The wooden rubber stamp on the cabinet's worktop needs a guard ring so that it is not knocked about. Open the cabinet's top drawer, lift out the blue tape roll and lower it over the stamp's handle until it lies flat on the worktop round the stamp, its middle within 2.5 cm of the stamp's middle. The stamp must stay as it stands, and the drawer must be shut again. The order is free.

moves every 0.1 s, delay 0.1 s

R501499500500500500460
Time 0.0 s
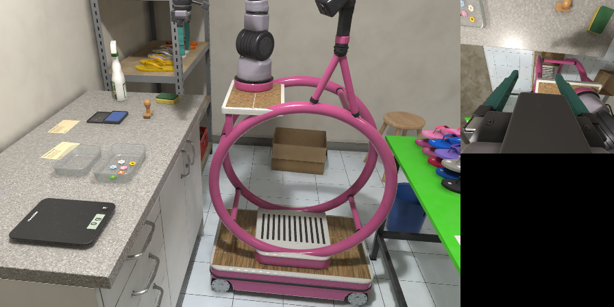C528 R461583599500600500513500599080e526481660

R501504494500498501460
R500511484501494504460
R499520472501490507500
R498526463502487509461
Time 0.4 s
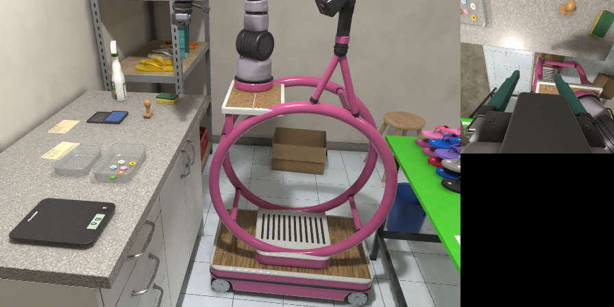C528 R461588593495600501505499600044e523481656

R497531458502485510500
R497533455502484511500
R498533454501483512500
R498533453501483512500
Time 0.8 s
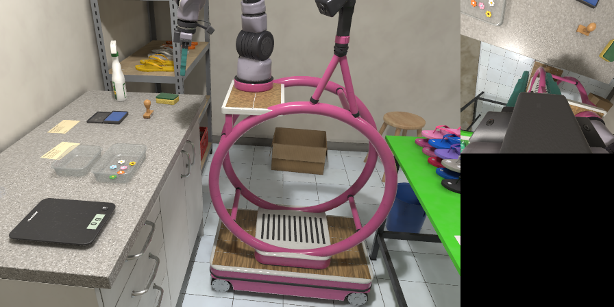C528 R459601575481598501483495598036e514484642

R498533454501483511500
R498533454502484511500
R498532454502484512500
R497532453501483512500
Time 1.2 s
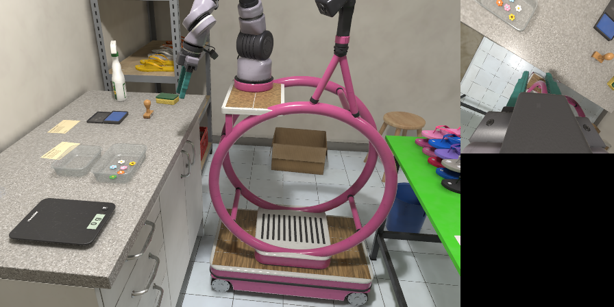C528 R458615556466594498462488592036e508490624

R497532453501483512500
R497532453501483511500
R498532453502483512500
R497532454502483512500
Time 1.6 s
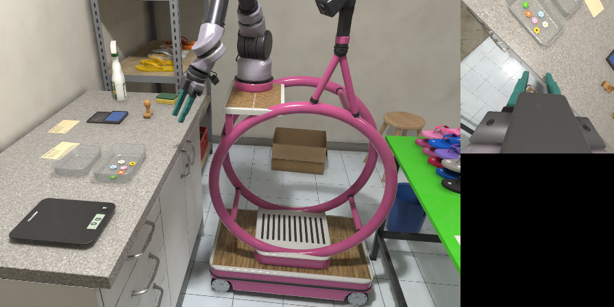C528 R457629537453588491444479580036e508501604

R498532453501483512500e518533452
R497531453501484512500
R499531452501483512500
R498530453501483512500
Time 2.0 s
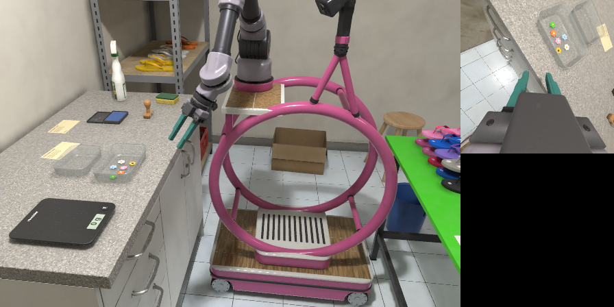C528 R456643517443580481431467565036e514515585

R498530453501483512500
R498531452502483512500
R498531453502484512500
R498530453501484512500
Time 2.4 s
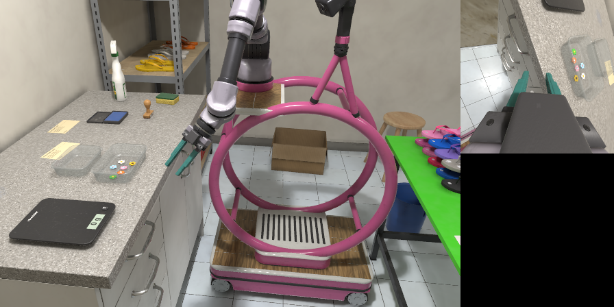C528 R456656498437572469424454546036e521533571

R499530452501483511500
R499530452501483511500
R497530453501483512500
R497530455501483512500
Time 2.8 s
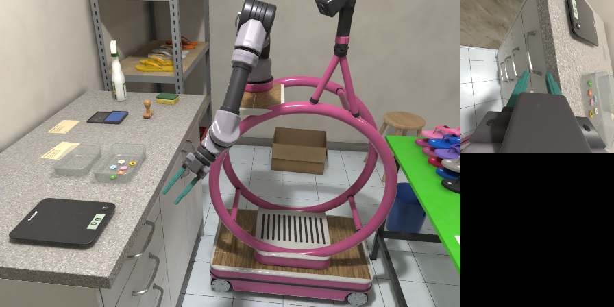C528 R456670479436563456424441527036e525554561

R491530462501484511500
R484529470501486510500
R475527482501489507500
R472524491500493505500e478534497
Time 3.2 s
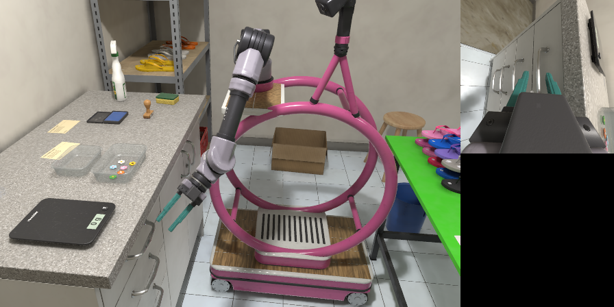C528 R450683466438556446428431511036e520573556

R472519498499496503500e480527499
R479516501
R485509502
hold
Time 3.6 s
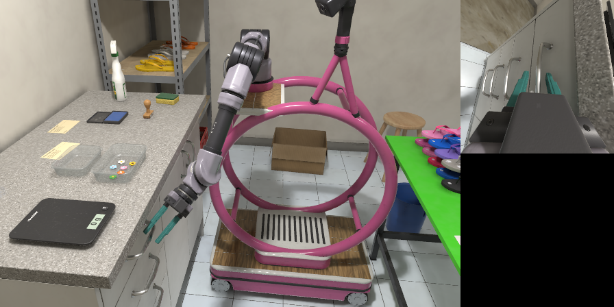C528 R441691466438555443430430509036e514582556

R499498501
R500498501
hold
hold
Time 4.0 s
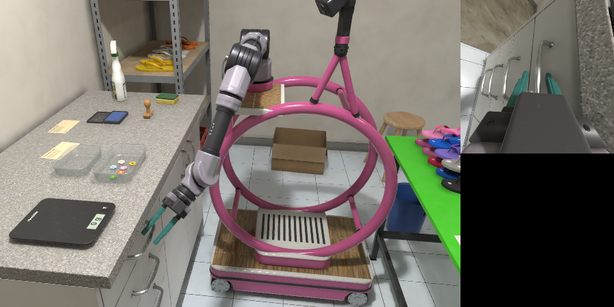C528 R441691466438554443430429509036e513582556

R501497501
hold
R501497501
hold
R501498501
R501498501
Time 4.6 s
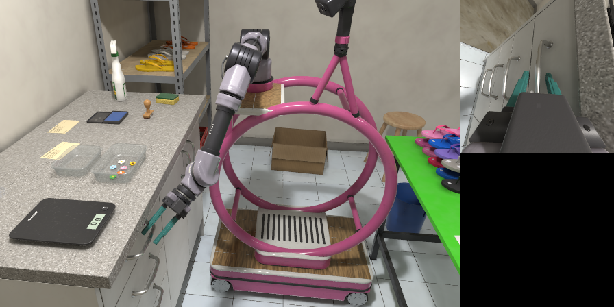C528 R441690466438554443430429509036e513582556

R501498501500500500464
hold
hold
hold
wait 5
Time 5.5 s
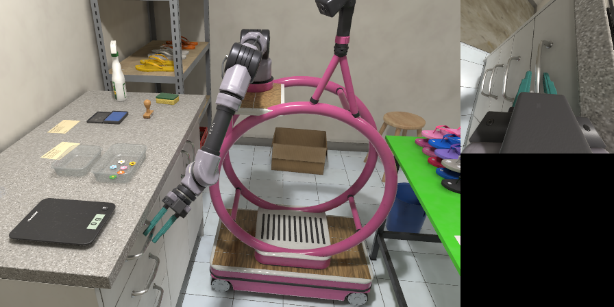C528 R441690466438554443430429509011e513581556

hold
R503499500
R511499499
R523499498
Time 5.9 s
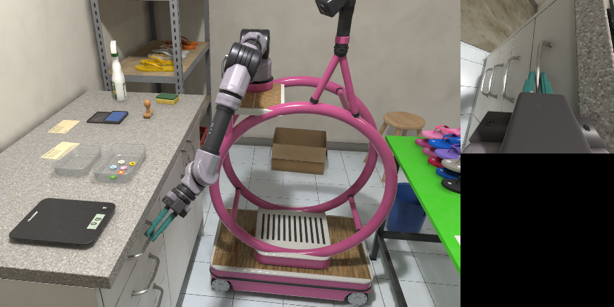C528 R441690466439555443430429508011e514581556

R537499496
R549499495e535498497
R554499494
R555499494
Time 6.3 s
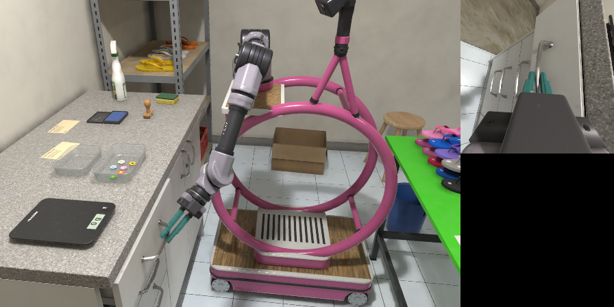C528 R458690464439555443430429507011e526580555

R556499494
R557499493
R557499493
R557499494
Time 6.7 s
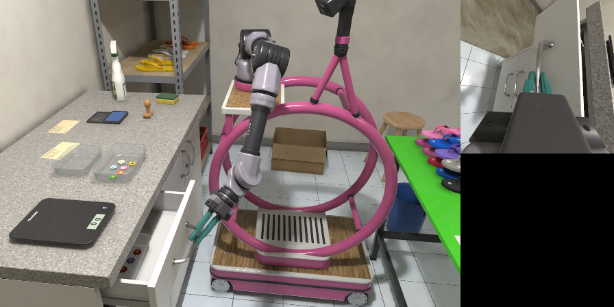C528 R480690461438555444430429507011e538579555

R557499494e533505503
R558499494
R558499494
R557499494
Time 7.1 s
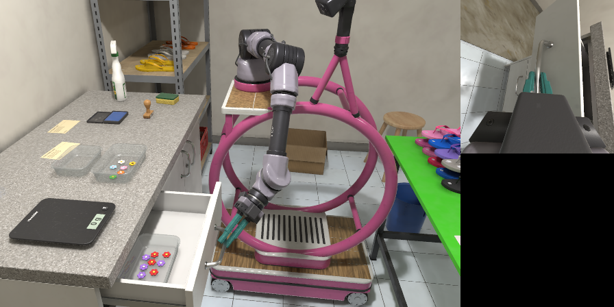C528 R502690458438555444430429507011e549581557

R557499494
R557499494
R557500494
R558500494
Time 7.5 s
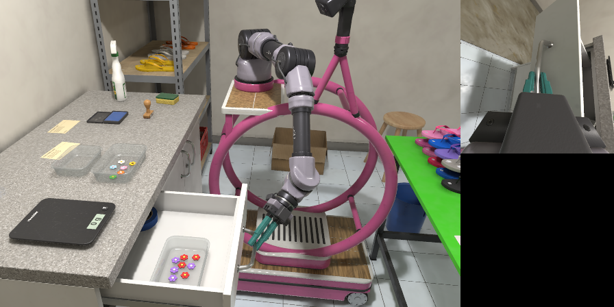C528 R523690455438555444430429507011e558585558

R558500494
R557500494
R552500495
R544500496
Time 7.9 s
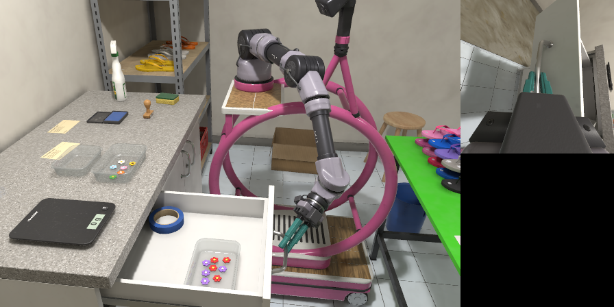C528 R545690453438555444430429507011e566592561

R534500497
R525500499
R514500500
hold
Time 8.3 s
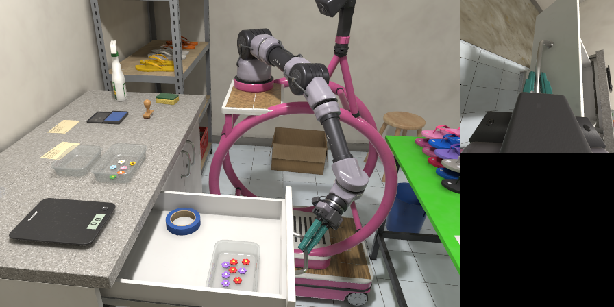C528 R555690451439555443430429507011e570598562

hold
R501500502498501500528
hold
hold
hold
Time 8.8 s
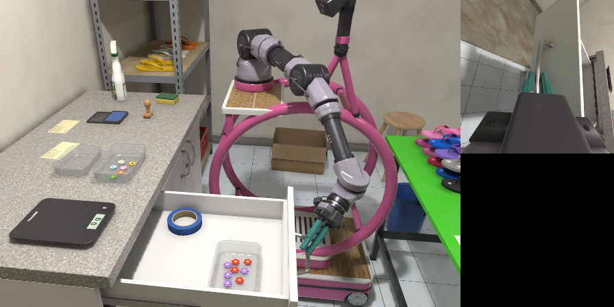C528 R555690452438555443430429507039e570598563

hold
R505493500
R513484499
R518470499501501497500
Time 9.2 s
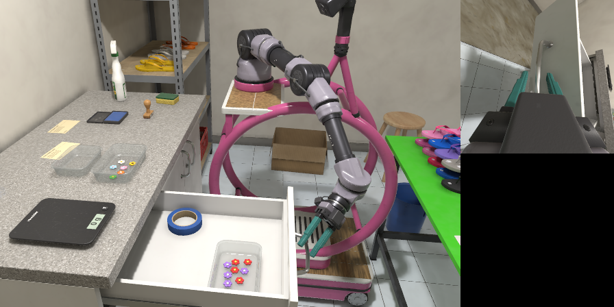C528 R557688452438554443430429509039e571597563

R517458501504502494500
R509449504507503490500
R499450509509504487500
R483455514510505485500
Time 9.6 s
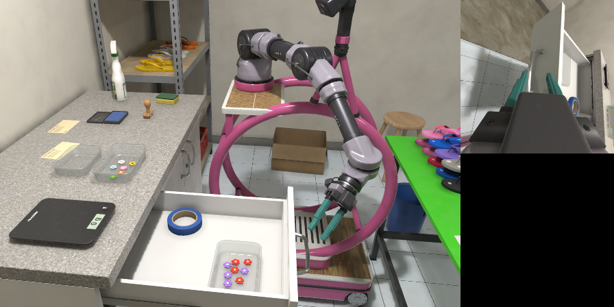C528 R561670453444566450422438506039e568577562

R469468519511506484500
R457481522511505485500e444451497
R451492524510505486500
R448498524509504487500
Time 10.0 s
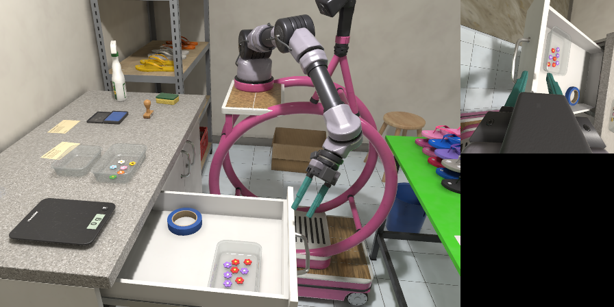C528 R546661461456582464411454504039e548556561

R447500524509504488500
R448500524508504488500
R448500525508504488500
R448501525509504487500
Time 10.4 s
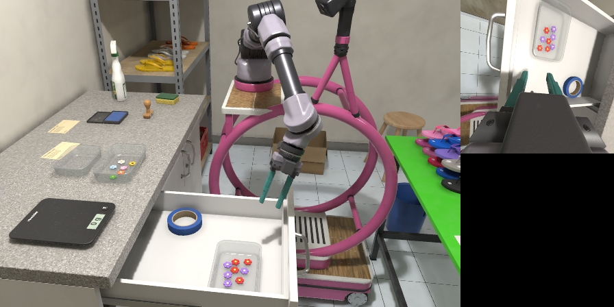C528 R524661470469592476405469505039e525547563

R449504524509504487500
R450507524508505488500
R451512524508504489500
R452517523507503490500
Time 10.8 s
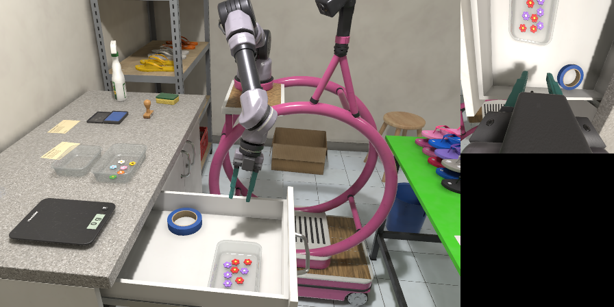C528 R504664480484598489401485508039e503547567

R452522522506503491500
R457525521505503492500e457522508
R459528521505502493500e460526507
R466526517504502494500
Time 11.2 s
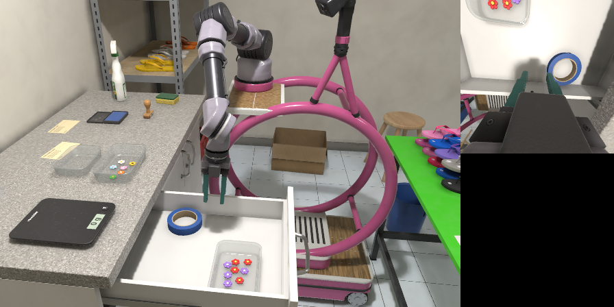C528 R485675488496600497401496511039e485555570

R475520513503502496500
R486511507502501498500
R494504504501500499500
hold
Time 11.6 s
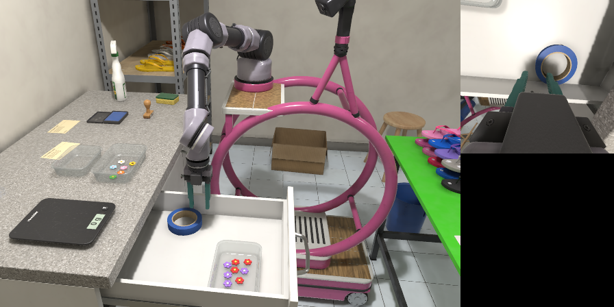C528 R478681491500600500401500512039e480561571

hold
hold
R500509498
R499520496
R499526497
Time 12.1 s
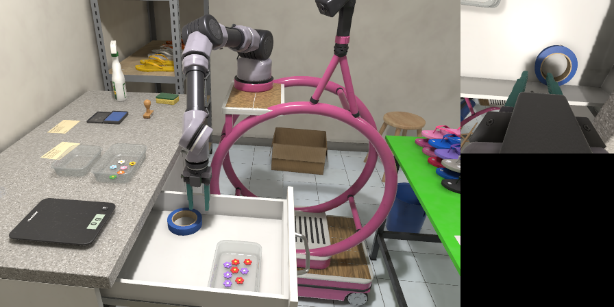C528 R477685491500600501401500512039e480565570

R499524498
R500522499
R500519500
R500511501
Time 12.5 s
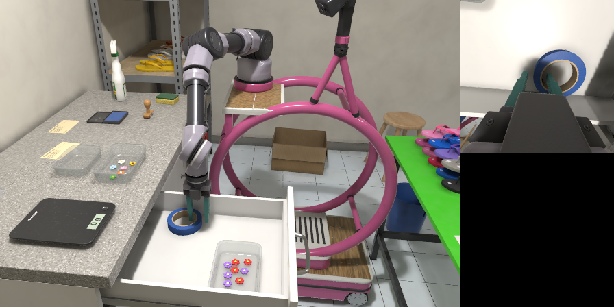C528 R477694490500600501401500512039e480573568

hold
R501499501
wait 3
R501498500500500500460
hold
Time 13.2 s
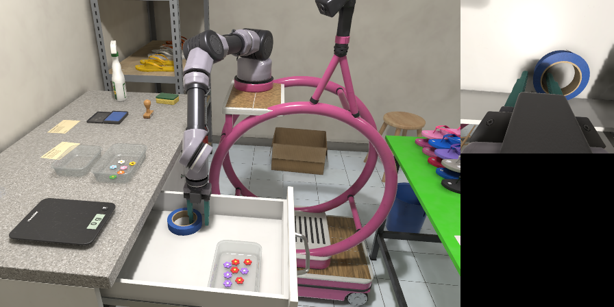C528 R477696490500600500401500512039e480574568

R501499501
hold
R500499501
hold
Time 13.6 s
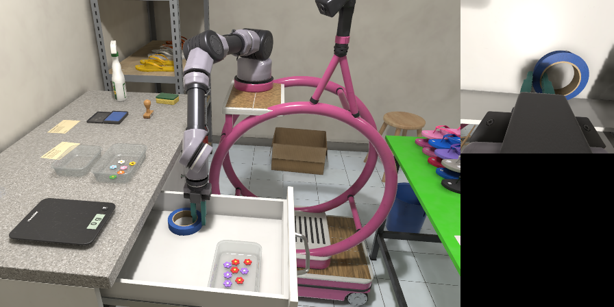C528 R477696490500600500401500512018e480574568

R500492501
R501481501
R501465501
R502452501
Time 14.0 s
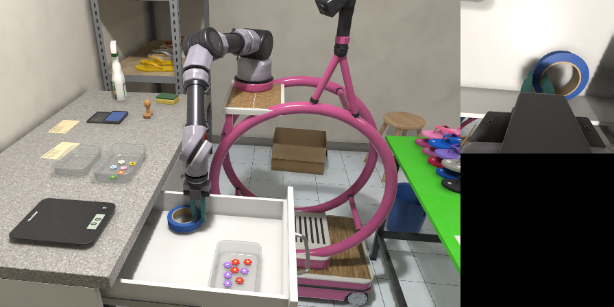C528 R477689490500600500401500512018e480568569

R502445506
R503444514
R504448525e494450524
R506452533
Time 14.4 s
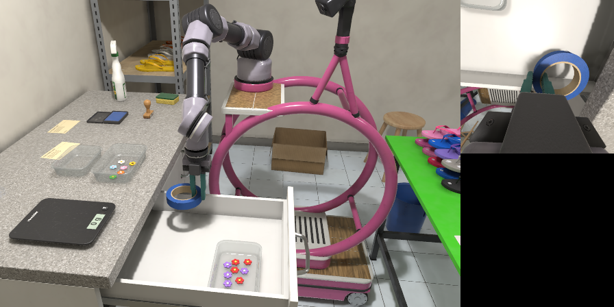C528 R478667495500600500401500512018e479549576

R506455538
R506455539
R505457540
R502459543
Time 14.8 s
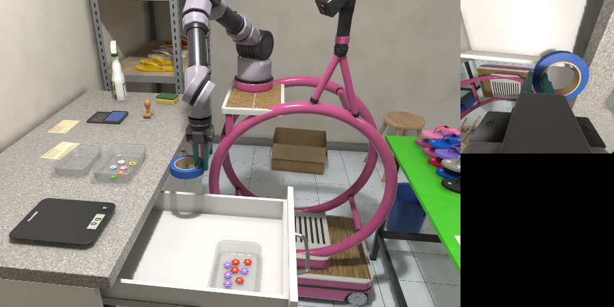C528 R480650510500600500401500512018e478529589

R498464546
R492470549
R485478551
R480486551
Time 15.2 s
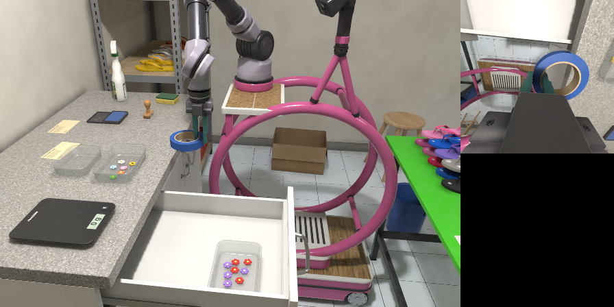C528 R476638530500600500401500512018e478513606

R477492552
R475496552
R474497552e492485537
R474497551
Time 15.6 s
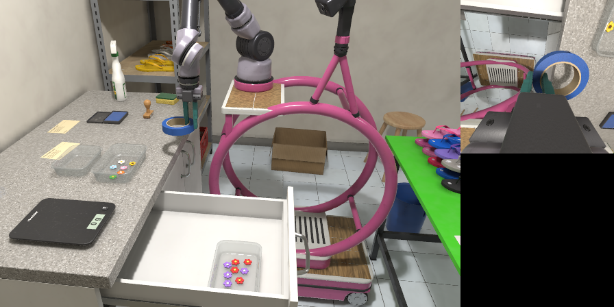C528 R466636551500600500401500512018e476505621

R474497551
R473497551
R474497551
R474497551
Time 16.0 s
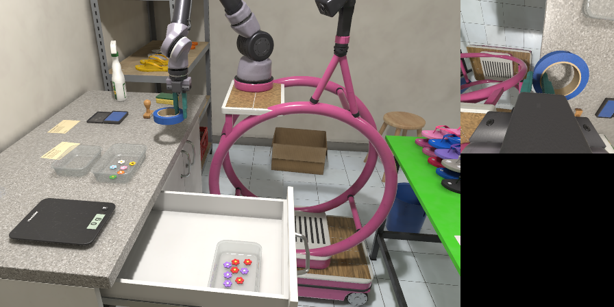C528 R455635572500600500401500512018e474500635

R474497551
R474497551
R474497551
R473497551
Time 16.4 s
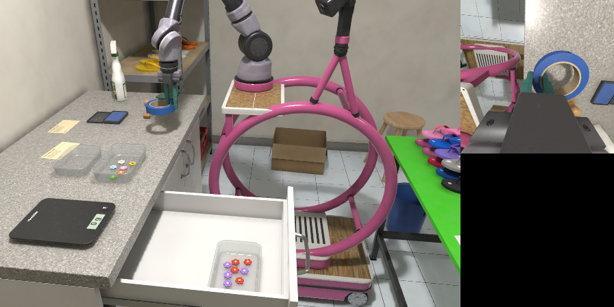C528 R444634593500600500401500512018e474497649

R474497551
R474496551
R475497550
R475497549
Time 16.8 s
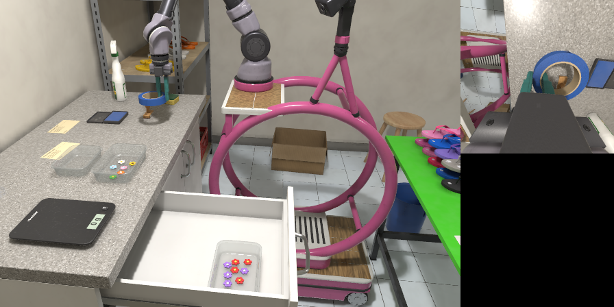C528 R433633613500600500401500512018e474496661

R478497542
R484497532
R491498520
R496499509
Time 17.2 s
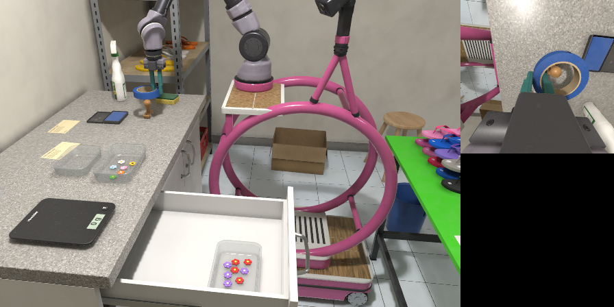C528 R426633627500600500401500512018e474496668

hold
hold
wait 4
R501499498
hold
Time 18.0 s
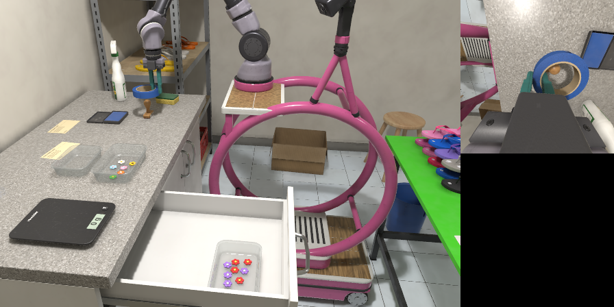C528 R425633628500600500401500512018e474496668

hold
hold
R501508499
R500519498
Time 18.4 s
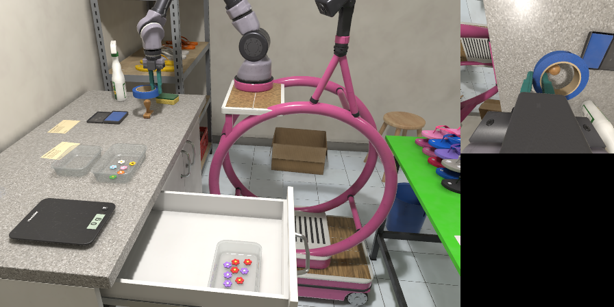C528 R425634628500600500401500512018e473496668

R500530498
R501534499e474518495
R501533499
R501528500
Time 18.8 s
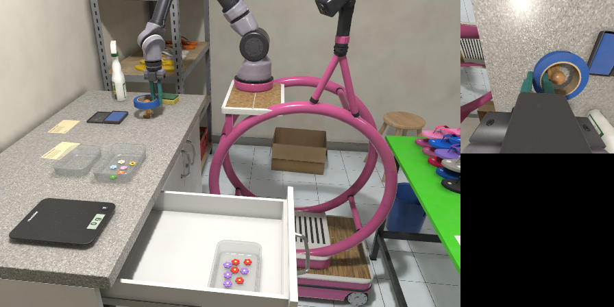C528 R425648627501600500401501512018e463503666

R501522499
R501517500
R501514500
R501512500
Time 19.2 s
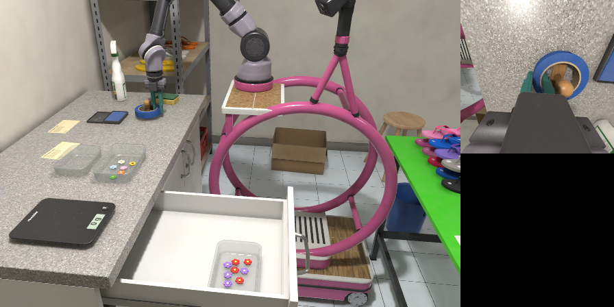C528 R425656627500600500401500512018e457508663

R501507500
hold
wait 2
R501500499500500500510
R501500499500500501507
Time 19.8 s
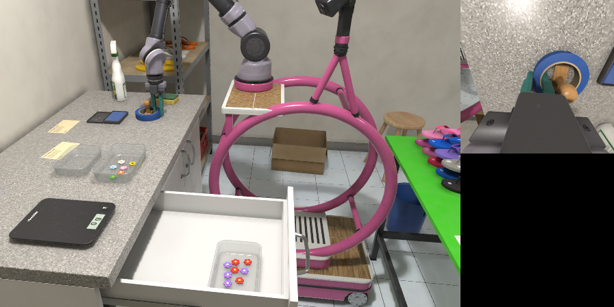C528 R425658627500600500401500512018e456509662

hold
R501500500500500500500
R500493500
R500481500
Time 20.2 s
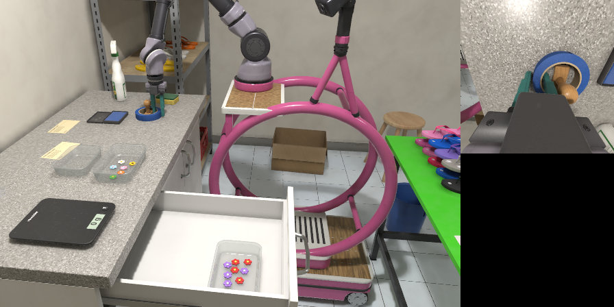C528 R425658627500600500401500512025e457509662

R503469499
R508461499
R516459492
R523462481
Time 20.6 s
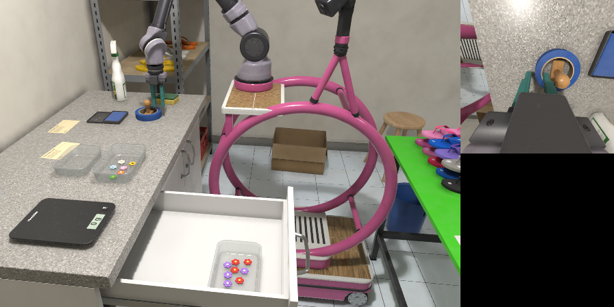C528 R428643626500600500401500512025e467500665

R529473468
R531486458
R531496452
R531500451
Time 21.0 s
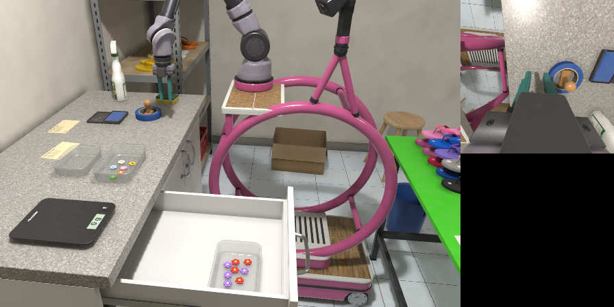C528 R440636611500600500401500512025e475495657

R531501451
R531502451
R531502451
R531501451
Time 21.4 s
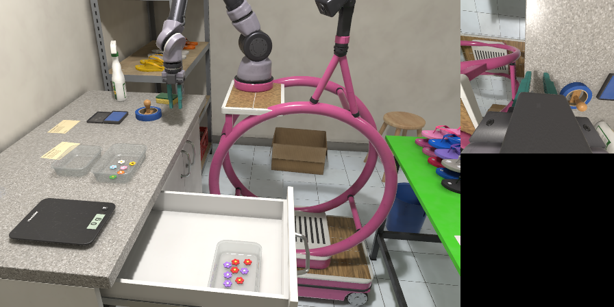C528 R452637591500600501401500512025e476497645

R531501451
R532502451
R532502452
R533503454
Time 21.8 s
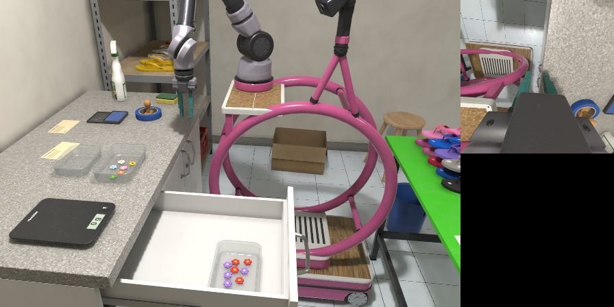C528 R465638571500600501401500512025e477500631

R535504455499500501500
R537505456499500503500
R538506457498499506500
R538507459498498508500
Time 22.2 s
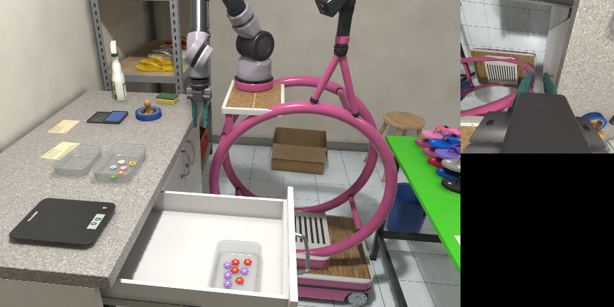C528 R479641553496600500401496512025e483503616

R539508461498498510500e533507461
R540509463498499511500
R542509463497499511500
R542509464497499511500
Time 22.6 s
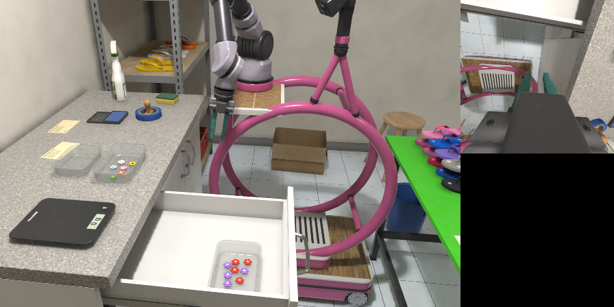C528 R495645537482598497402482510025e498507600

R541510465497499511500
R542510465498498511500
R542510466498498511500
R542509466498499511500
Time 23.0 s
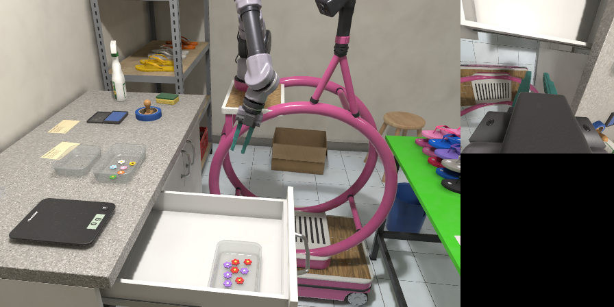C528 R512649522467594494406468509025e516514586

R542509466497499511500
R543509465497498511500
R543510465497498511500
R543509465498498511500
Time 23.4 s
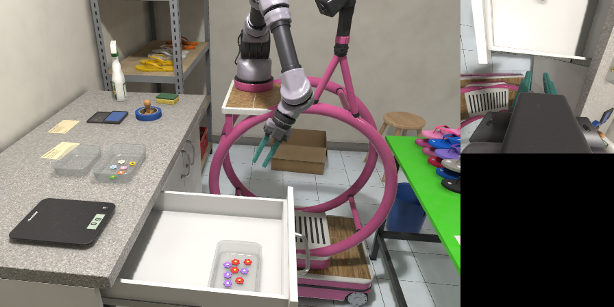C528 R530654508454588490412454508025e535526575

R542509466498499511500
R543509466498499511500
R542510466497498511500
R541510466497498512500
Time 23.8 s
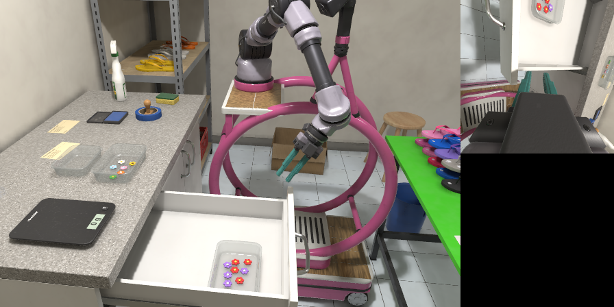C528 R547658494441580487419441508025e554543568

R540516468497498512500
R536526471497498512500
R527537479498498509500
R516548489
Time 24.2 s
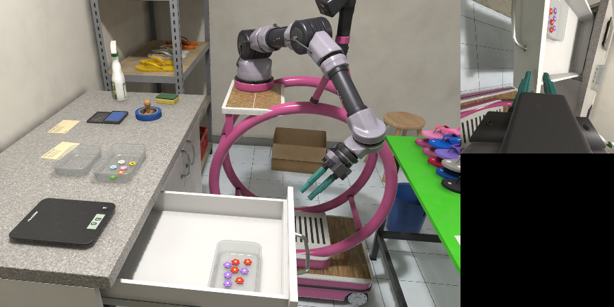C528 R562668482430569484429430508025e572569565

R505552497
R498553503
R496546505
R496535505499500500500
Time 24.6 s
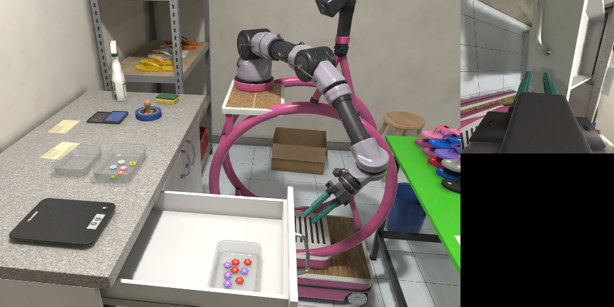C528 R562689482429568483430429508025e574588564

R498521503
R499509502
hold
R500499501
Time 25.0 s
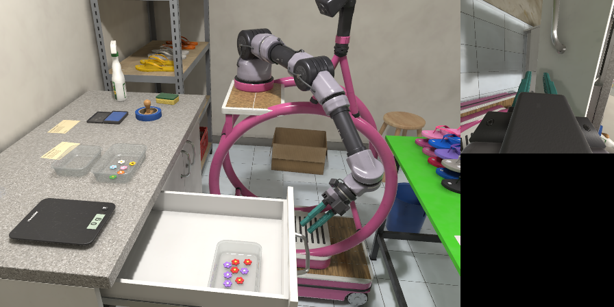C528 R561695483429568483430429509025e574593564

hold
R496499502500500500475e494497497
R487498503
R479498503
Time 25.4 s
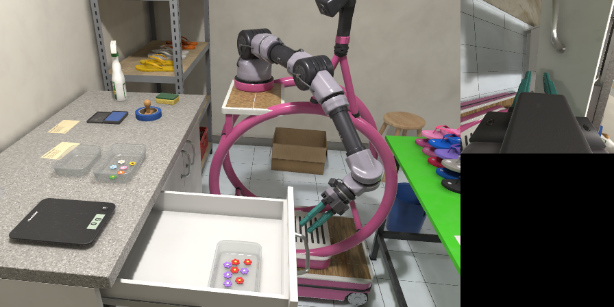C528 R559695483429568483430429509025e571591563

R476498504
R472499505
R467499506
R456499506
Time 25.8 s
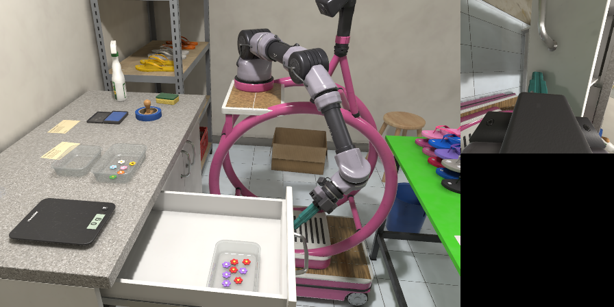C528 R548694485429569482429430509000e566584561

R449499507
R444499508
R442499508
R442498508
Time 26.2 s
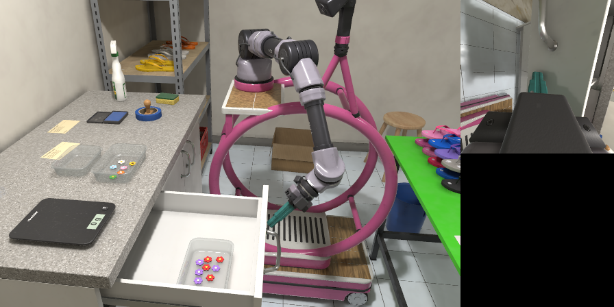C528 R527695487430569482429430509000e555576558

R442498508
R442498508
R442498508e468491497
R442498508e467493497
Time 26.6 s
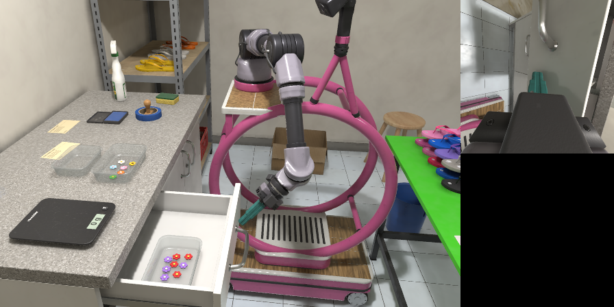C528 R505695490430569482429430509000e543571557

R442498508
R443498508
R443498508
R443498508
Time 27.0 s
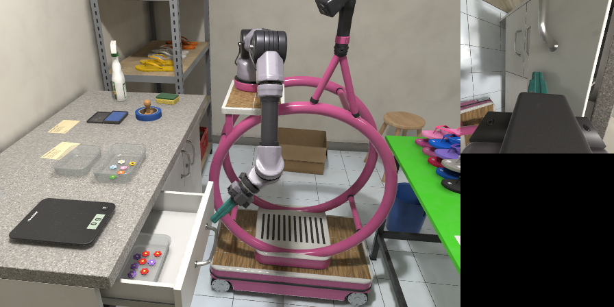C528 R482695493430569482429430509000e531569556

R442497508
R444497507
R443497507
R448497507
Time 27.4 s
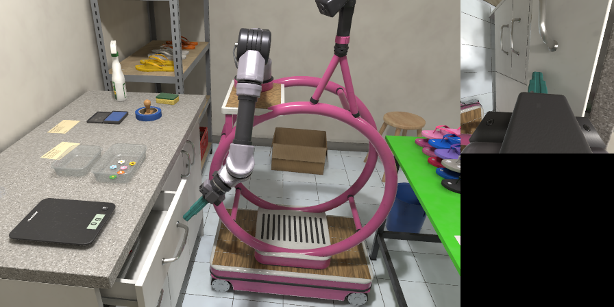C528 R459695496430569483429430509000e518569557

R455497506
R466498505
R475498503
R480498503
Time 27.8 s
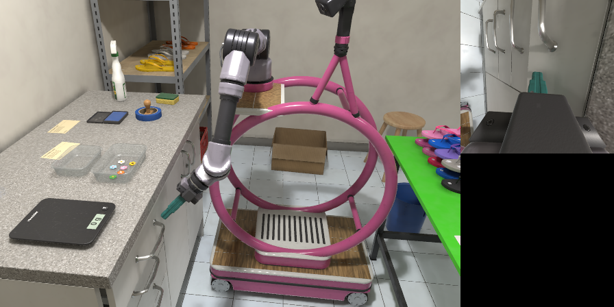C528 R444695497429569483429430509000e510570558

R483498503
R486498502
R494499501
hold
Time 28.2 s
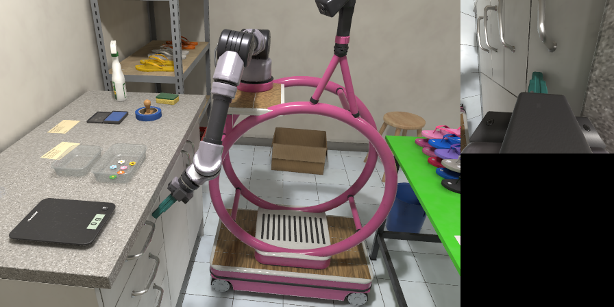C528 R439694498429569483430430509000e507570559

hold
R508494500500500501540
R517488499500500501540
R530482496500499500540
R536478496500500500540
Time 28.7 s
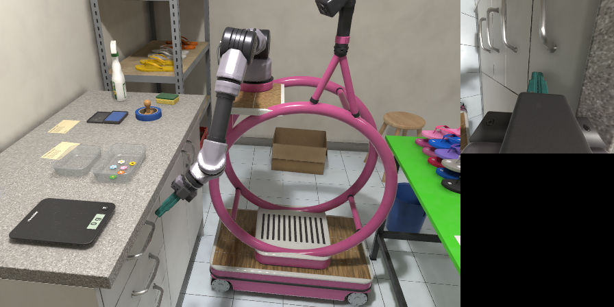C528 R445691497429568483430429509031e511566559

R540477496500500500540
R538477496500500500540
R530482497
R521487499
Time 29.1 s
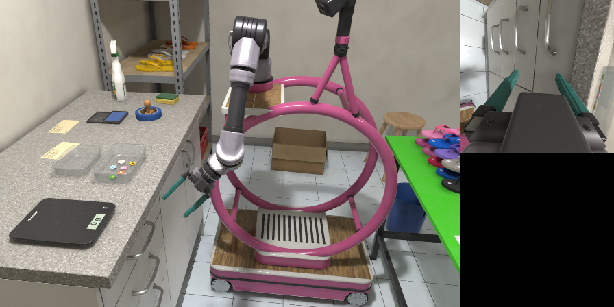C528 R459682496429568482430429509080e519558560

R511492500
hold
hold
hold
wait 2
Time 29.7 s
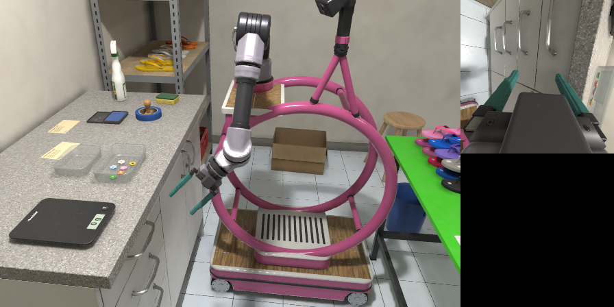C528 R462681495429568482430429509080e521557560

R500499502
hold
hold
hold
hold
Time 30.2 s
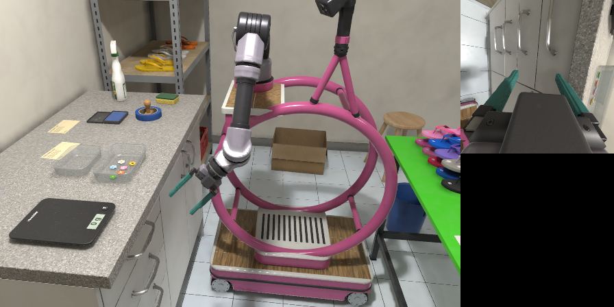C528 R462681496429568483430429509080e521557560

hold
hold
hold
hold
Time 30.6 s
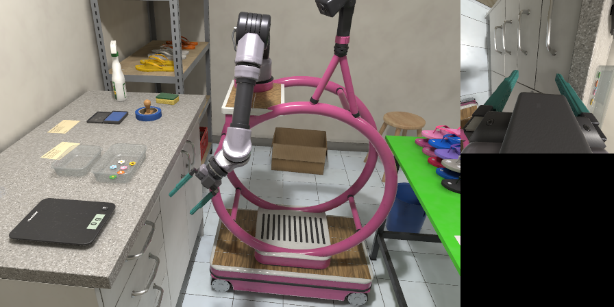C528 R462681496429568483430429509080e521557560

hold
hold
hold
hold
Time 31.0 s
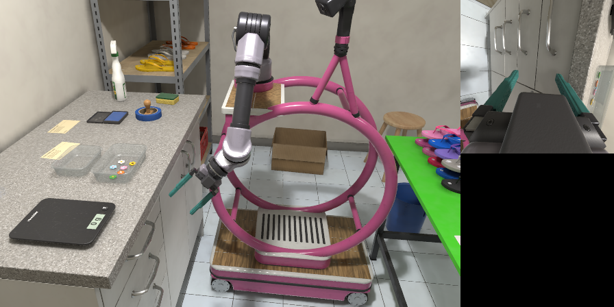C528 R462681496429568483430429509080e521557560

done
